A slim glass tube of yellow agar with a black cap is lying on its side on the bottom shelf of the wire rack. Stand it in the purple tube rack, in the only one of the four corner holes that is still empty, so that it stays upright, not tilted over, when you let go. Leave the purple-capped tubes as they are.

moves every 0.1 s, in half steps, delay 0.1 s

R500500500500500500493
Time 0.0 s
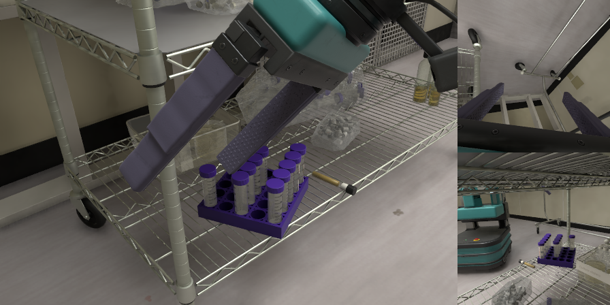C531 R491551331432573502452457423128e563508329

R502504509496504499500
R506512520490512498486
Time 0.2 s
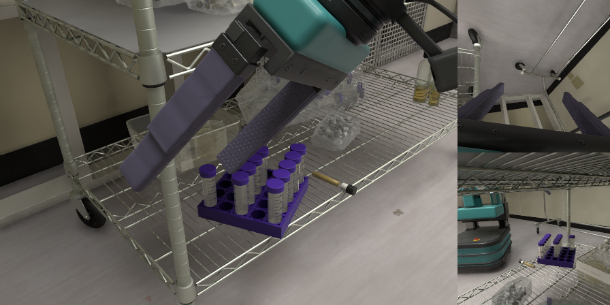C531 R491551331432573502452457423128e563508329

R512524538483522494500
R518536554475532492493
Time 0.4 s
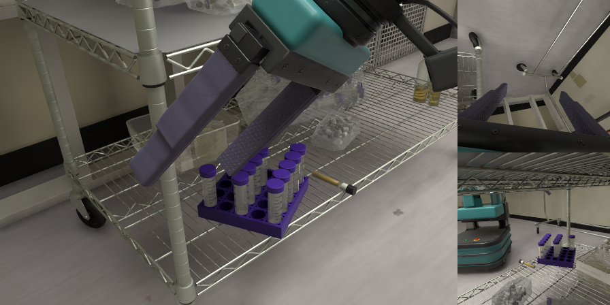C531 R492553334433574502447455428114e563508330

R522546571467542490500
R525552584463550491492
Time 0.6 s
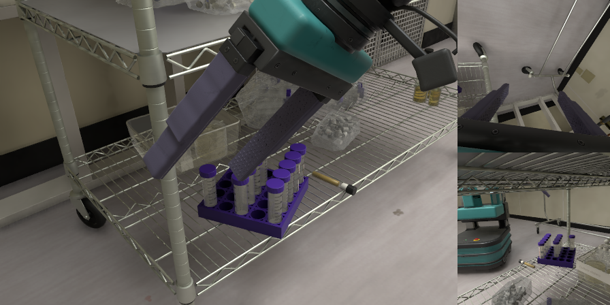C531 R494557340436576503437450440107e563510334

R529556593461554491500
R532560598461556491493
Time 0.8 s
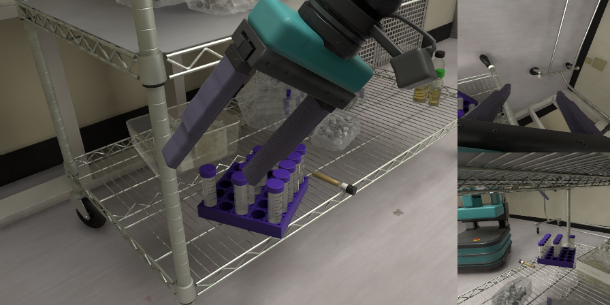C531 R497563349439579504426445461099e563513341

R536560599461558491500
R538560599463558491493
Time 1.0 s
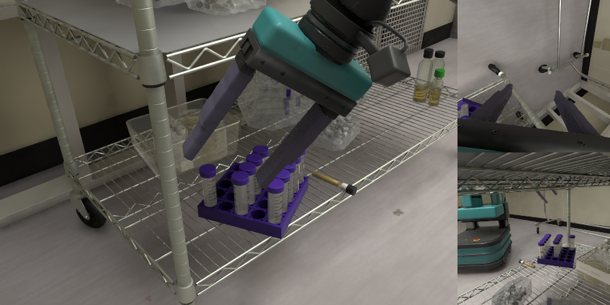C531 R500569359442582504419443485092e564517349

R540560598467560492500
R542560598469560493493
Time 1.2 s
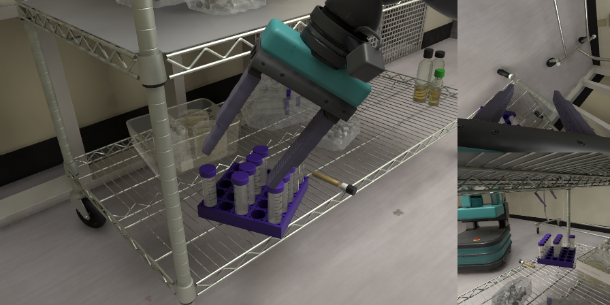C531 R504576370446584505417446510085e565521357

R547560597468558495500
R549560596470558497493
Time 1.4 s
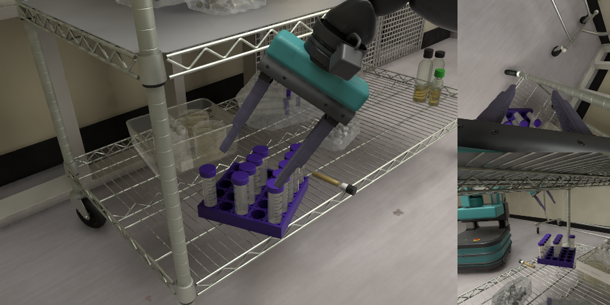C531 R508581377448585506419449528078e567525364

R552560593472560497500
R554560591474560496493
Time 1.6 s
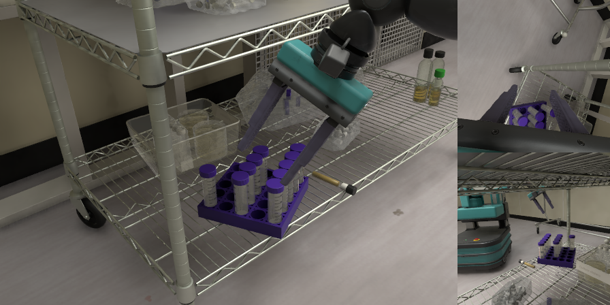C531 R514589390451587507430456555071e570529372

R556562592476560498500
R559562590476560498493
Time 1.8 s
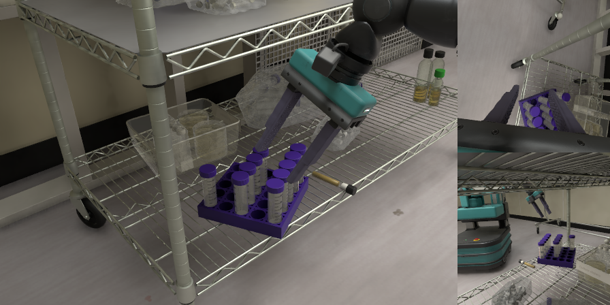C531 R520595399454588509443463573064e573534379

R562562587477560501500
R563562583479558501492
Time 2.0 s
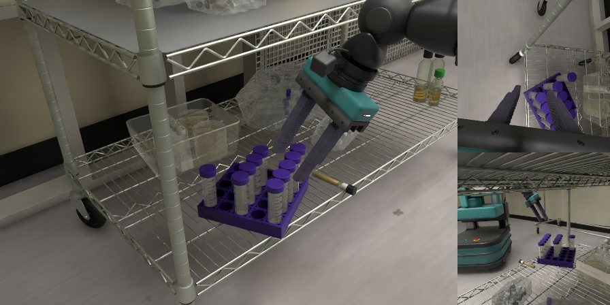C531 R526601409456589511461470587057e576538385

R567564582481558502500
R569564580483560502493
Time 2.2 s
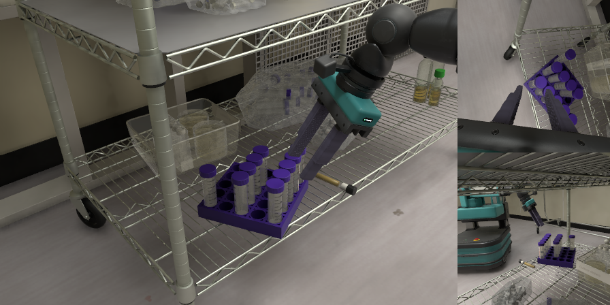C531 R533608417457589513480477595049e581543391

R570564576483562502500
R573564575485560505500
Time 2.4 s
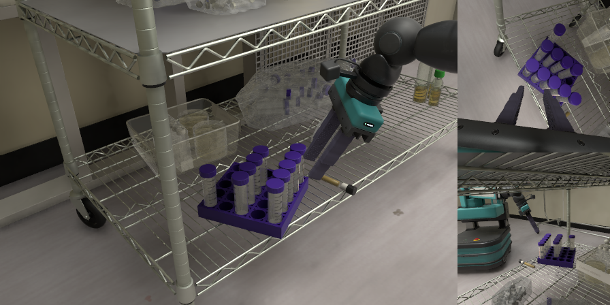C531 R540615426459590516502483599042e585549397

R575564575486560505500
R576566571488562505500
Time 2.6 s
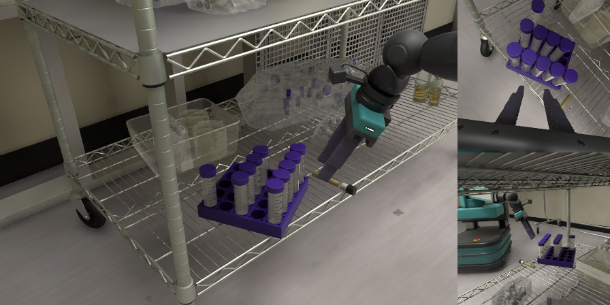C531 R547622434461590519524489597042e590554401

R571562564490558506500
R563554556493550504500
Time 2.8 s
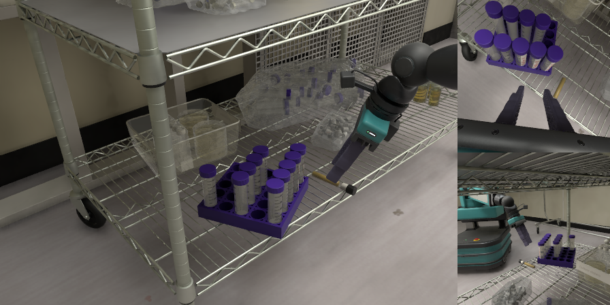C531 R555629441464590524545494589042e595560405

R551544545495540505500
R539534534497530503500
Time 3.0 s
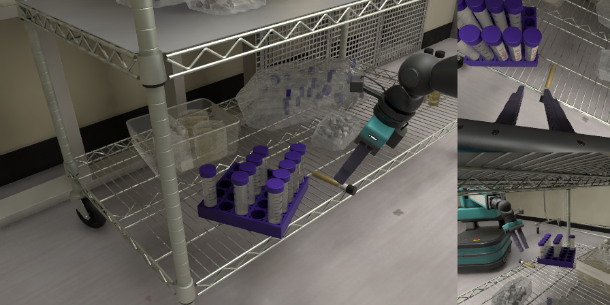C531 R561634447467590527559498580042e599564408

R530524521500522502500
R519514515500514502500
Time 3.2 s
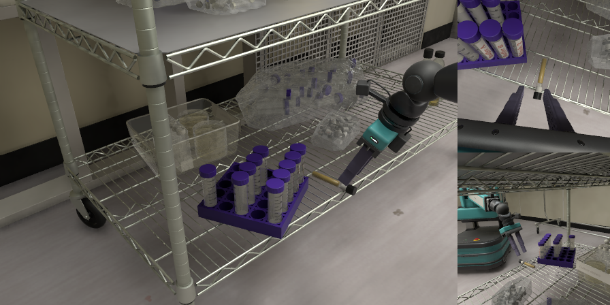C531 R565638450468590529567500574042e602568410

R510508509500508502500
R503504503
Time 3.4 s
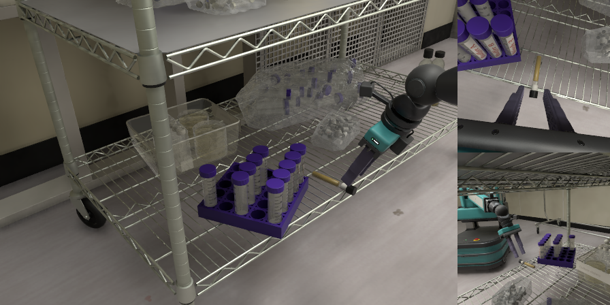C531 R567639451468590531570500571042e603569410

hold
hold
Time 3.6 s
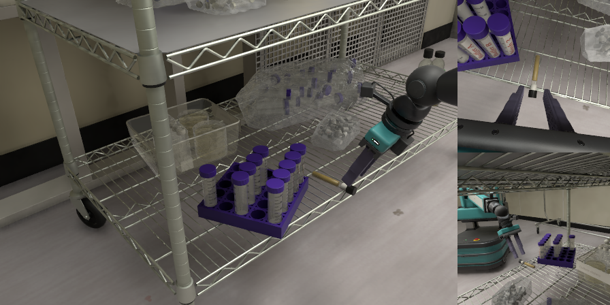C531 R567639451469590531571500571042e603570410

R500500500
R500510502502500500500
R498522501505500503500
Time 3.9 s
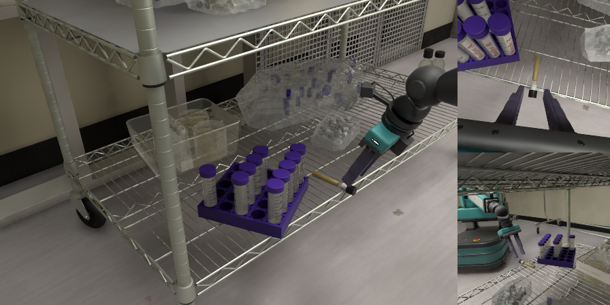C531 R567639451469590531571500571042e603570410

R498532501508500508500
R498536501508500508500
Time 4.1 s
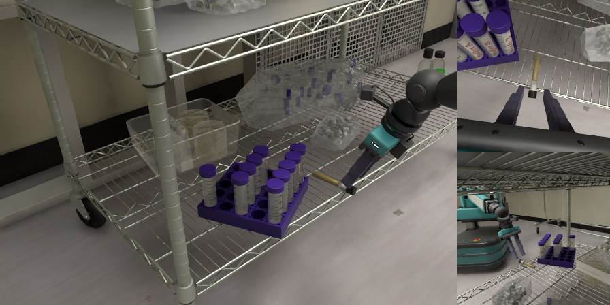C531 R567641452468589532571500571042e604572410

R500532502508500508500
R498526501507500506500
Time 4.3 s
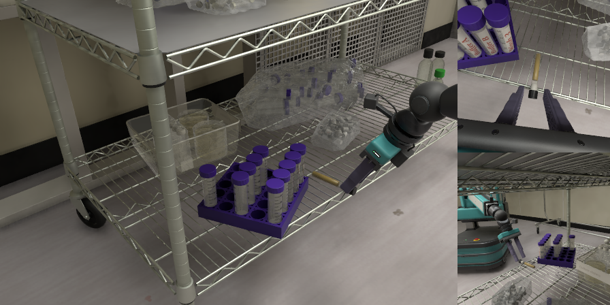C531 R567645452465587535571500571042e605576408

R500520500505500503500
R500512502503500503500
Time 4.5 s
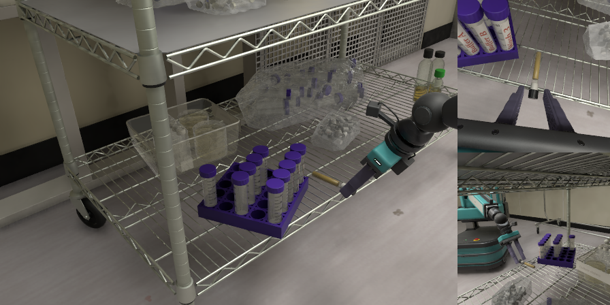C531 R567648452463585537571500571042e606580407

R500506500
hold
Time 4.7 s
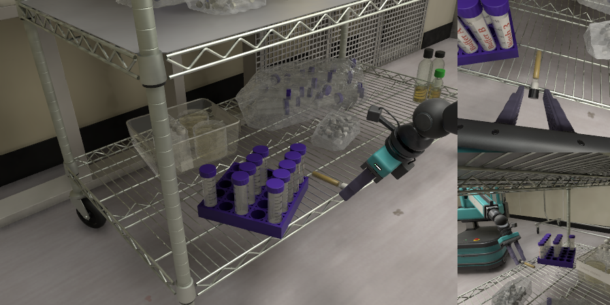C531 R567650452462584539571499571042e607581406

hold
R500500500500500500476
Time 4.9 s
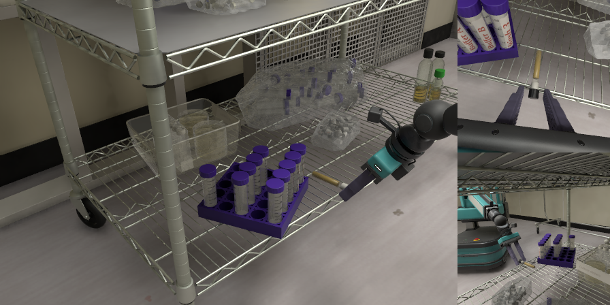C531 R566650452462584539571500571042e607582406

hold
hold
hold
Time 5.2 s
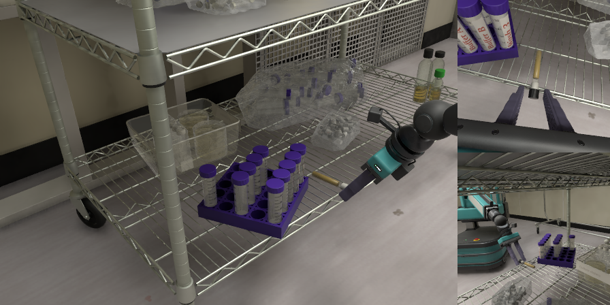C531 R566650452462584539571500571034e607582406

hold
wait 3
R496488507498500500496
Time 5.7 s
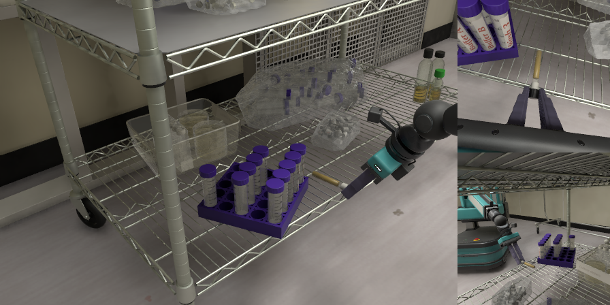C531 R566650452462584539571500571020e607582406

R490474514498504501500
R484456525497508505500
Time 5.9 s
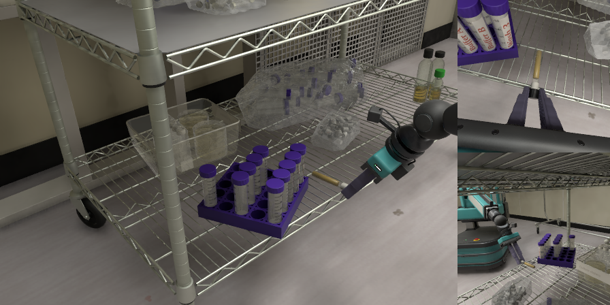C531 R566649452462584539571500571020e607581407

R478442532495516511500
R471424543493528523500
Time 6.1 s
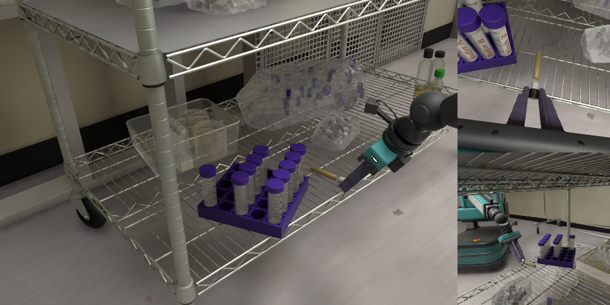C531 R565645455462584539573502569021e605578409

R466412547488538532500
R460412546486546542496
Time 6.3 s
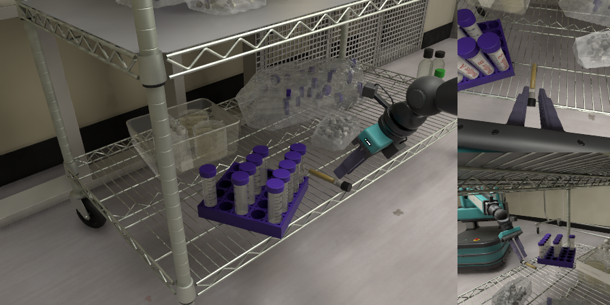C531 R562637459460582540578509561016e604573411

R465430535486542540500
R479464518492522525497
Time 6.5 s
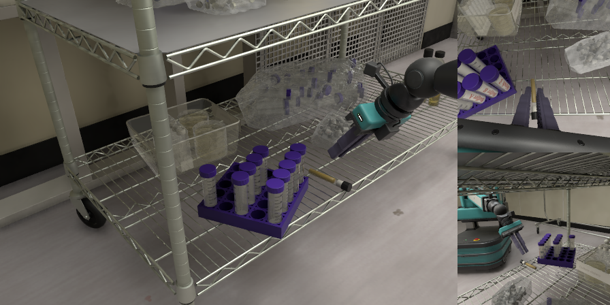C531 R558628464455579542585523547012e603567414

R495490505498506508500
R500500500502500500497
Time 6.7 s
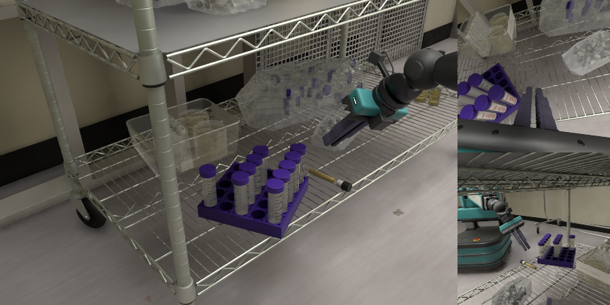C531 R555623466451575544586534537009e603565415

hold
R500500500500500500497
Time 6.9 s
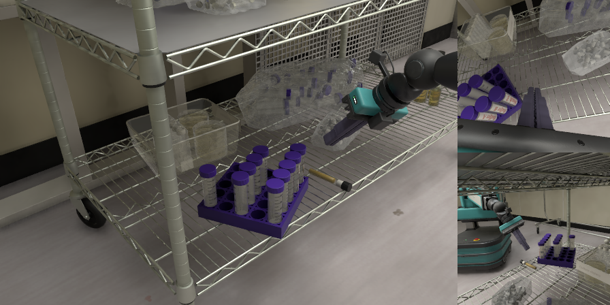C531 R555623466451575545586534537001e603565415

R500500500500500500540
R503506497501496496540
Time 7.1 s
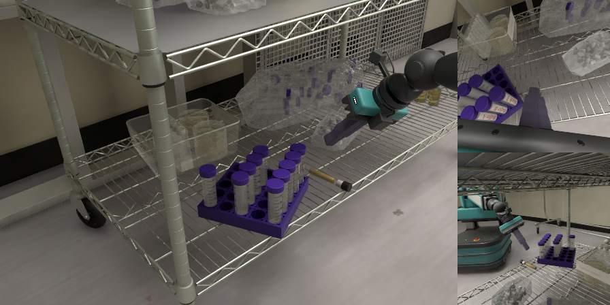C531 R555623466451575545586534537000e603565415

R509518490502488490540
R512528482506482483540
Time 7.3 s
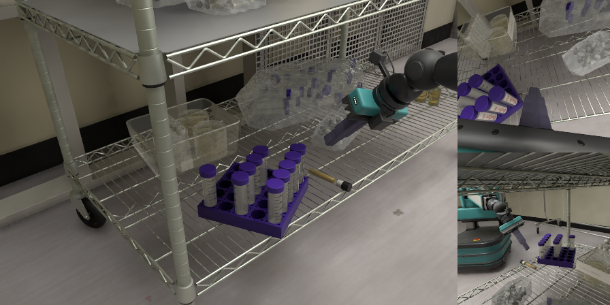C531 R556624466452575545586533538000e603565415

R516536477507478477521
R518540476508474475500
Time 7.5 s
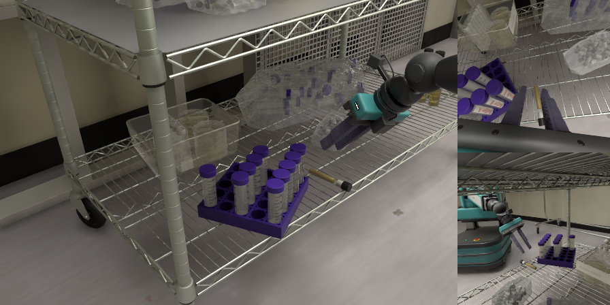C531 R557627464453577543585527544040e604567414

R520544476508474475500
R521548474508476475500
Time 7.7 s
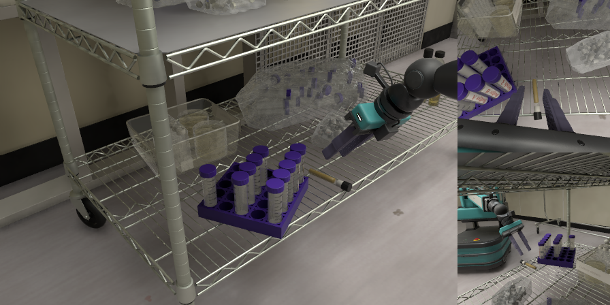C531 R559631462456580541583518553040e603569413

R523554473507476477500
R520552476506480483500
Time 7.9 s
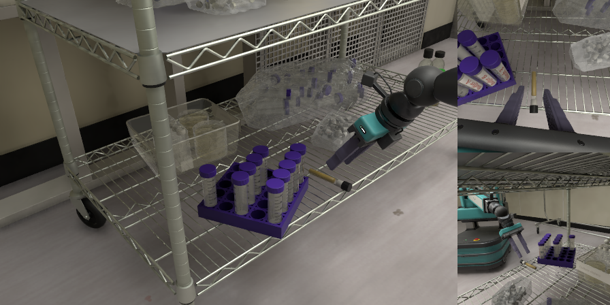C531 R561636459460582540579509560042e603571411

R514544483503488488500
R509532490
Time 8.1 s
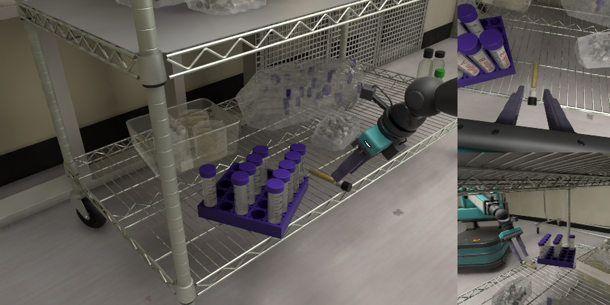C531 R563641456462584539575503567042e604575410

R506526493
R505520495
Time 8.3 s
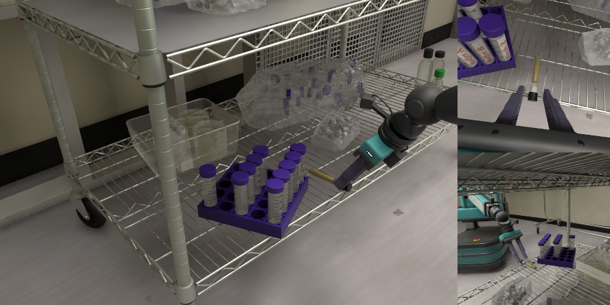C531 R564644455463585539573501568042e604577409

R503514497
R502506499
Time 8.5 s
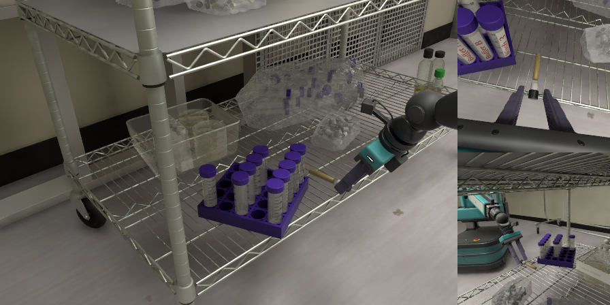C531 R564647455464585539573501568042e604579409

hold
R500500500500500498476
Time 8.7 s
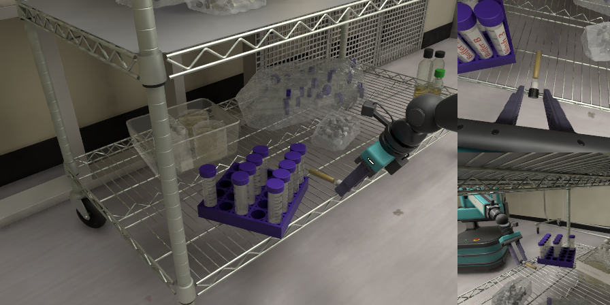C531 R565648454464585539573501568042e604580408

hold
hold
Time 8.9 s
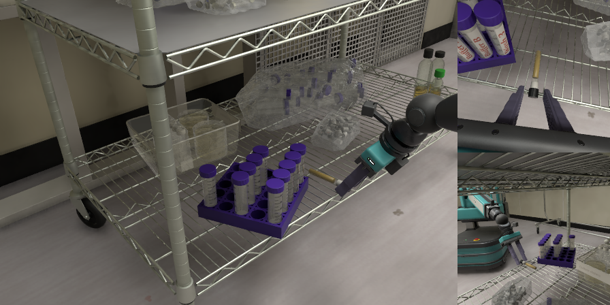C531 R565648454464585539573500568042e604580408

hold
hold
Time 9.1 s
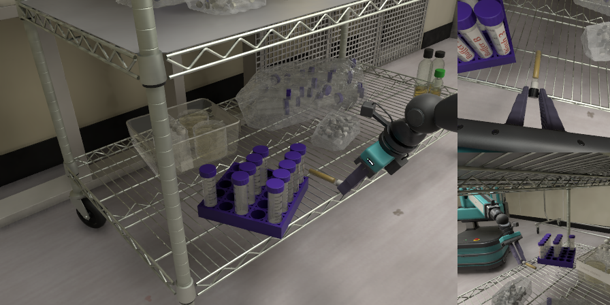C531 R565648454464585539573500568023e604580408

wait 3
R497488505500500502495
R490474514499502504500
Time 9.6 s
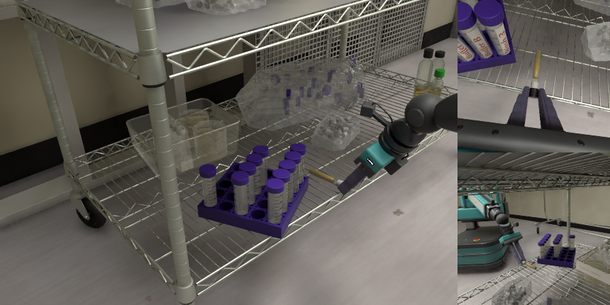C531 R565648454464585539573500568020e604580408

R482458523496508507500
R477444529495516511500
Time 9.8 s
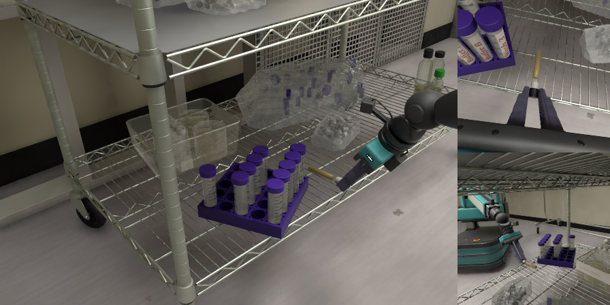C531 R564647455464585539573501568020e603578409

R466424539493530523504
R459414544490542535500
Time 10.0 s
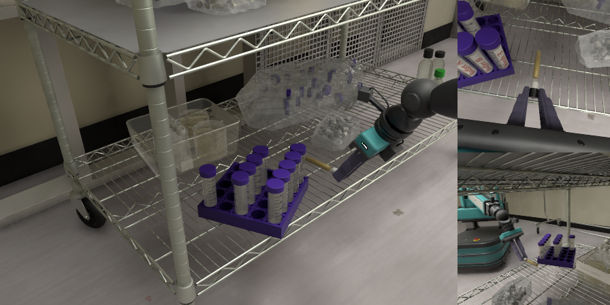C531 R562640458462584539577505563020e602574412

R456418539487548544500
R456430531486548550500
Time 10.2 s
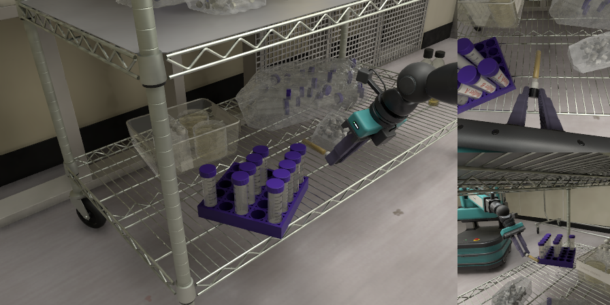C531 R557631463459581541584517551020e600568414

R455444524484548552500
R455454518481546553500
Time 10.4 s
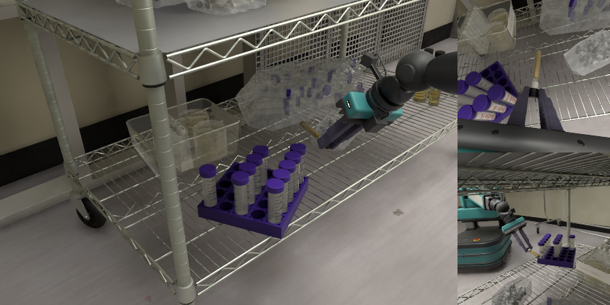C531 R553624466453576545588534534020e600565415

R454462514477544552500
R453468509471542553500
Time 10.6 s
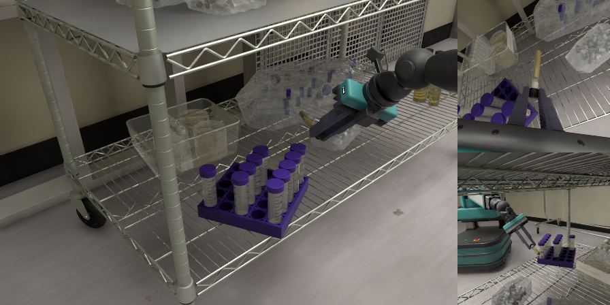C531 R548619468447570549584552516020e599565415

R449476506467542552500
R447480506466540549500
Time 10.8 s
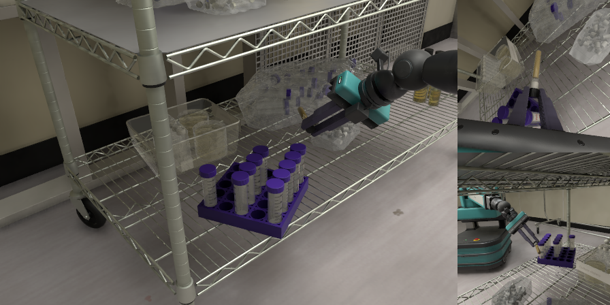C531 R543615469442564550574568498020e598565415

R448486504464538549500
R446490502460536548500
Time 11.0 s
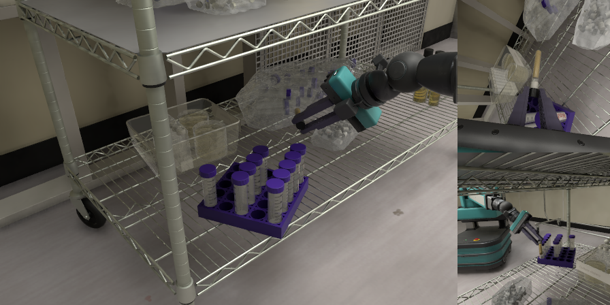C531 R539614470440561551563576483020e595566415

R444494501456536547500
R444496501454534545500
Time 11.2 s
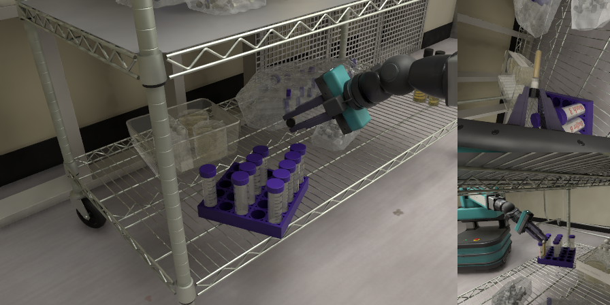C531 R532612470436557552541582460020e592567415

R447500500453534542500
R447500500451534542500
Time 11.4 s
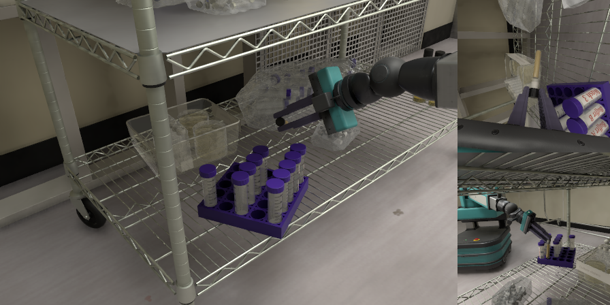C531 R526612470433554551521579443020e588568416

R446502502450534539500
R446502502448532539500
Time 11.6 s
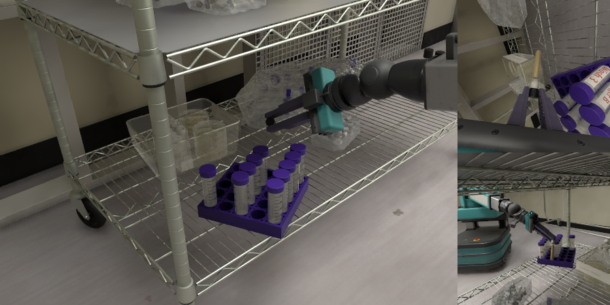C531 R520612470431553550502569428020e584569417

R448504502446532537500
R450504503447532535500
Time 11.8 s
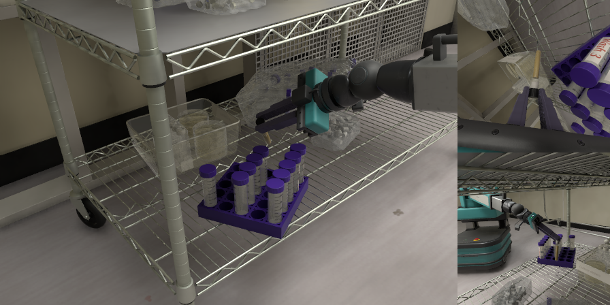C531 R516612471430553548488558419020e580570419

R458504504452530530500
R464502504458524523500
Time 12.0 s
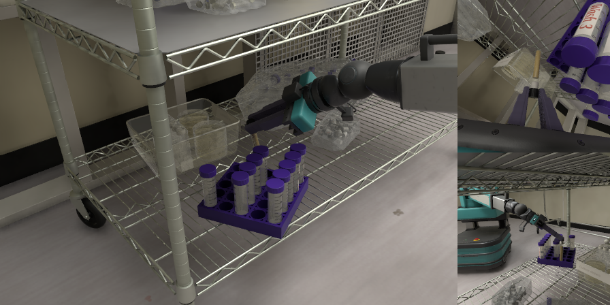C531 R509613471429553546468534411020e576570421

R472500504467520517500
R481500504474516514500
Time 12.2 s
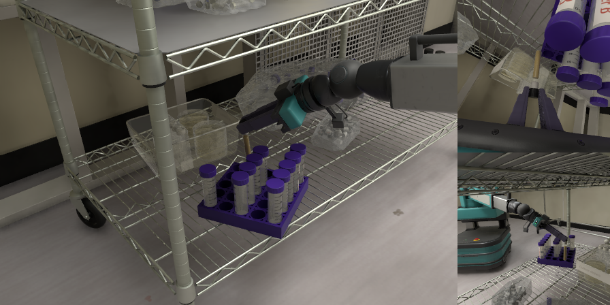C531 R505613471428554544458516411020e573570423

R487500501483510510500
R493500503490506506500
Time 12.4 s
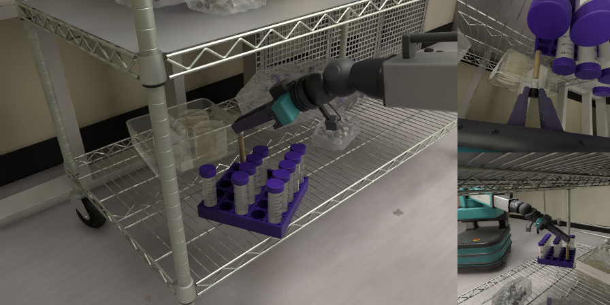C531 R504613472428555543453508412020e571570424

R496498501495502503500
hold
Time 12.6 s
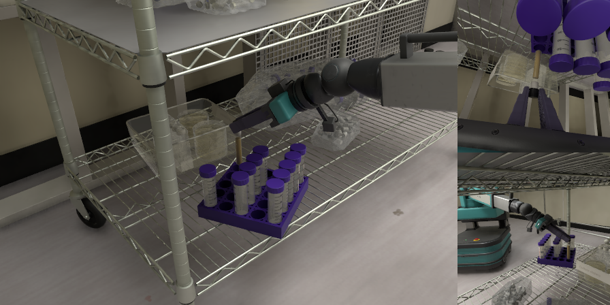C531 R502613472428555542450500414020e570570424

R500500500500500500500
hold
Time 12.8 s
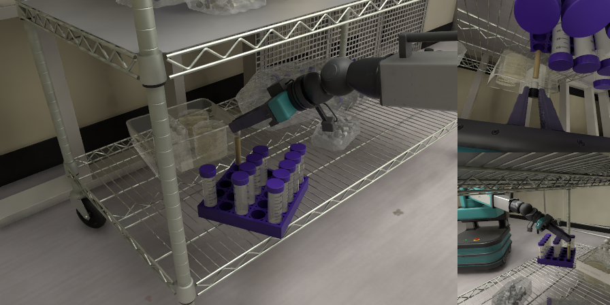C531 R502613472428555542449499414020e570570425

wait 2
R500508500
R500518502
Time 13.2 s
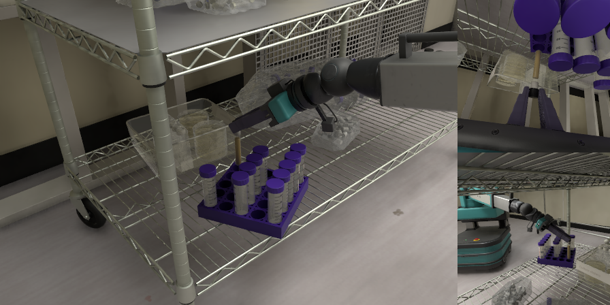C531 R502613472428555542449499414020e570570425

R500526502
R500530502
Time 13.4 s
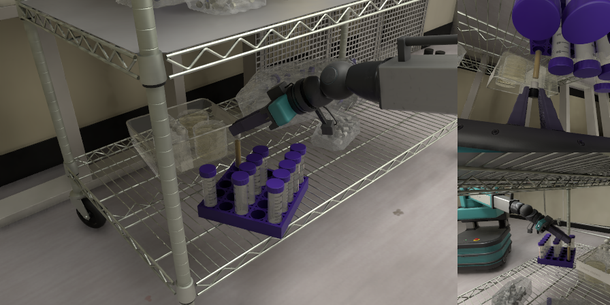C531 R502615472428555542450500414020e570571425

R500528500
R500522500
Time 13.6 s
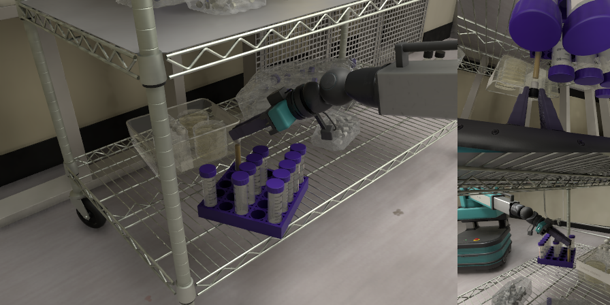C531 R502619472428555542449500414020e570574425

R500514500
R500512500
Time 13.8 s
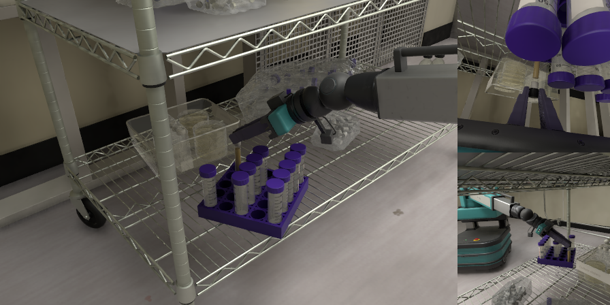C531 R502621472428555542449499414020e569576425

R500508500
R500506500
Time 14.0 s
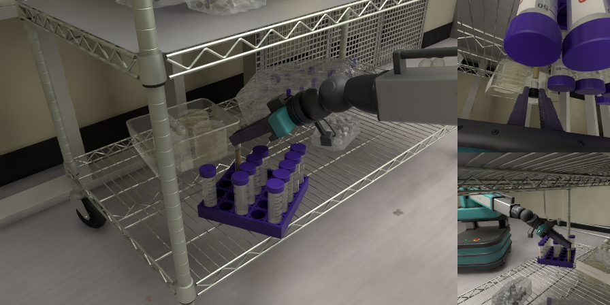C531 R502622472428555542449500414020e569577425

hold
hold
R500502500500500500522
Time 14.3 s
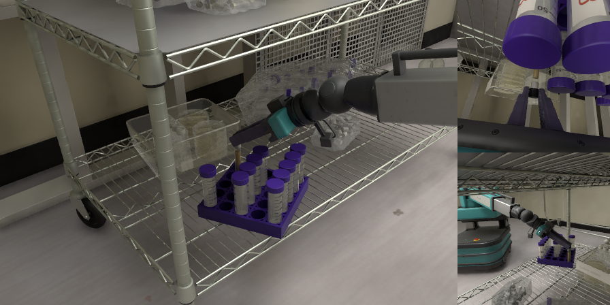C531 R502622472428554542449500414020e569578425

hold
hold
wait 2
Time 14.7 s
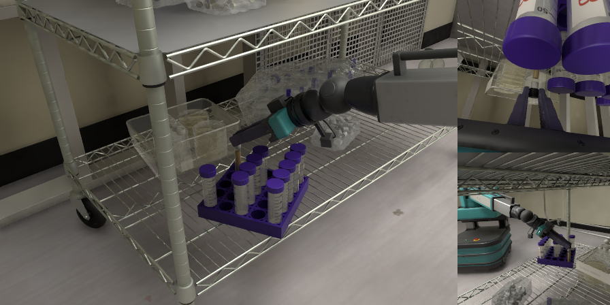C531 R502622472427554542449500414020e570578425

hold
R504494499
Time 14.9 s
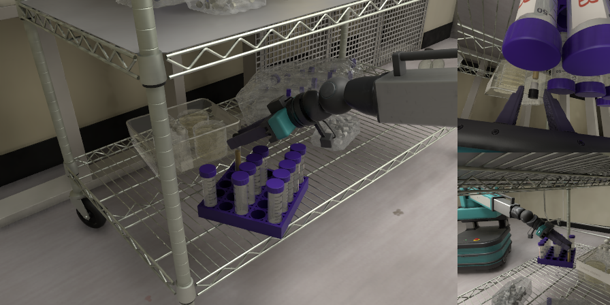C531 R502623472428554542449500414042e569578425

R510488494
R519478490
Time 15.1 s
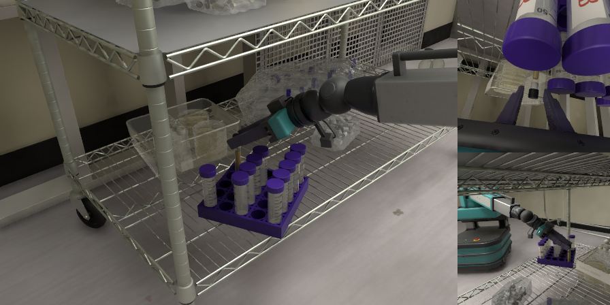C531 R502622472428554542449500414042e570578425

R528468484
R540462477
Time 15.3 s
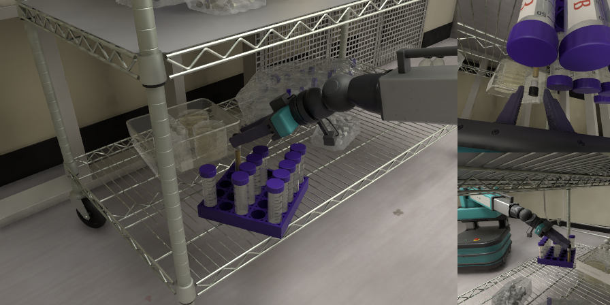C531 R503621471428554542449500414042e571576424

R553460467
R562466463
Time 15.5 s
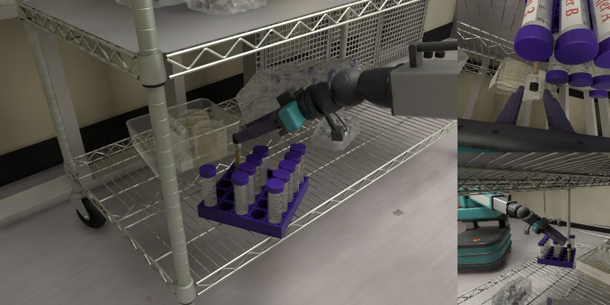C531 R508616469428554542449500414042e575572421

R567476460
R565486462
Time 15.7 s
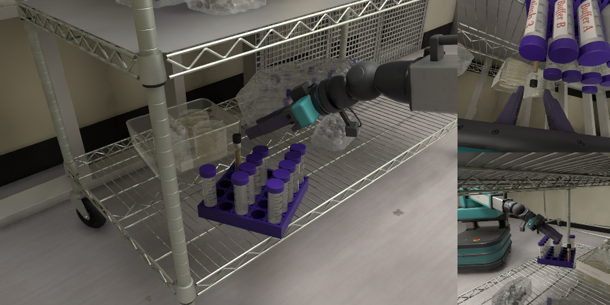C531 R513613466428554542449500414042e582569417

R557492466
R545498474
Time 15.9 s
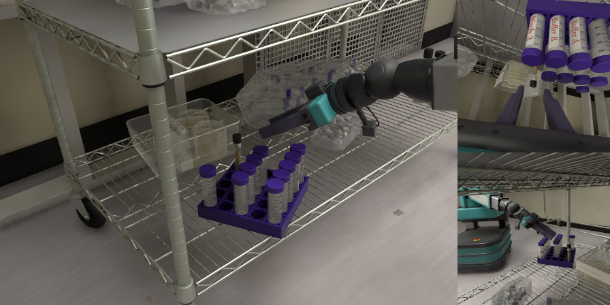C531 R521611461427554542449500414042e588567413

R533500481
R519500490
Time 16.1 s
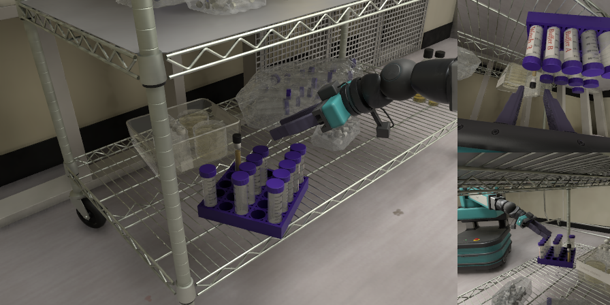C531 R527610458427554542449500414042e593567410

R507500496
hold
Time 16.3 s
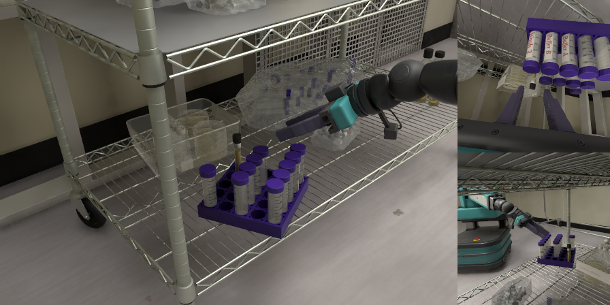C531 R529610456427554542449500414042e595567408

hold
hold
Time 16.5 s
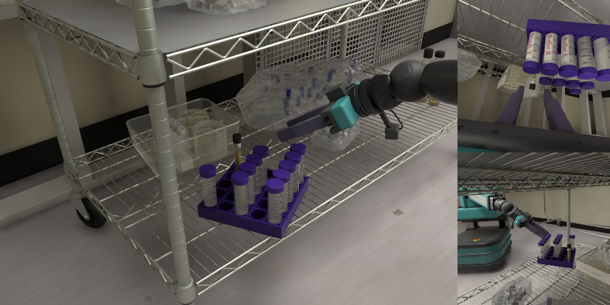C531 R529611456428554542449500414042e595567408

hold
hold
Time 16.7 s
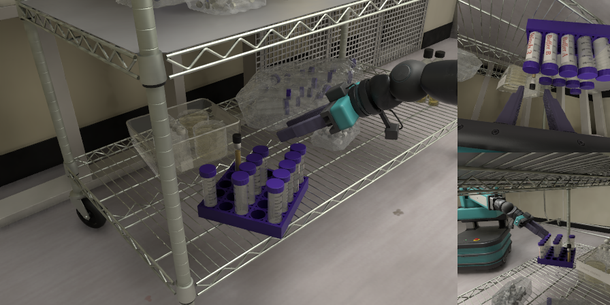C531 R529611456428554542449500414042e595567408

hold
hold
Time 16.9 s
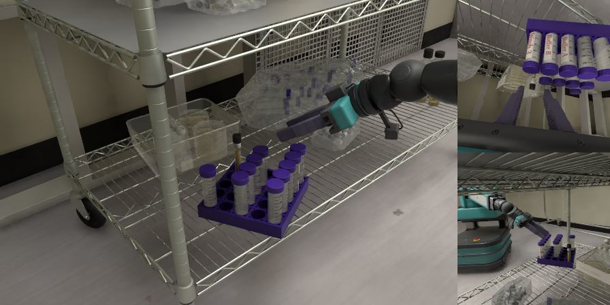C531 R529611456428554542449500414042e595567408

hold
hold
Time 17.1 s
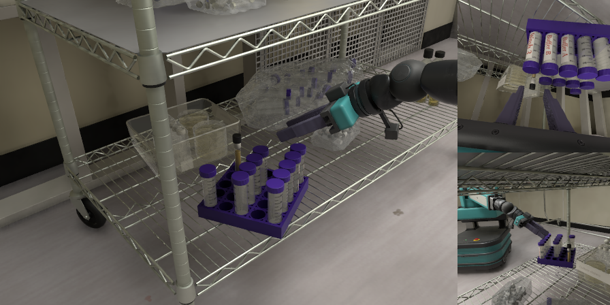C531 R529611456428554542449500414042e595567408

done
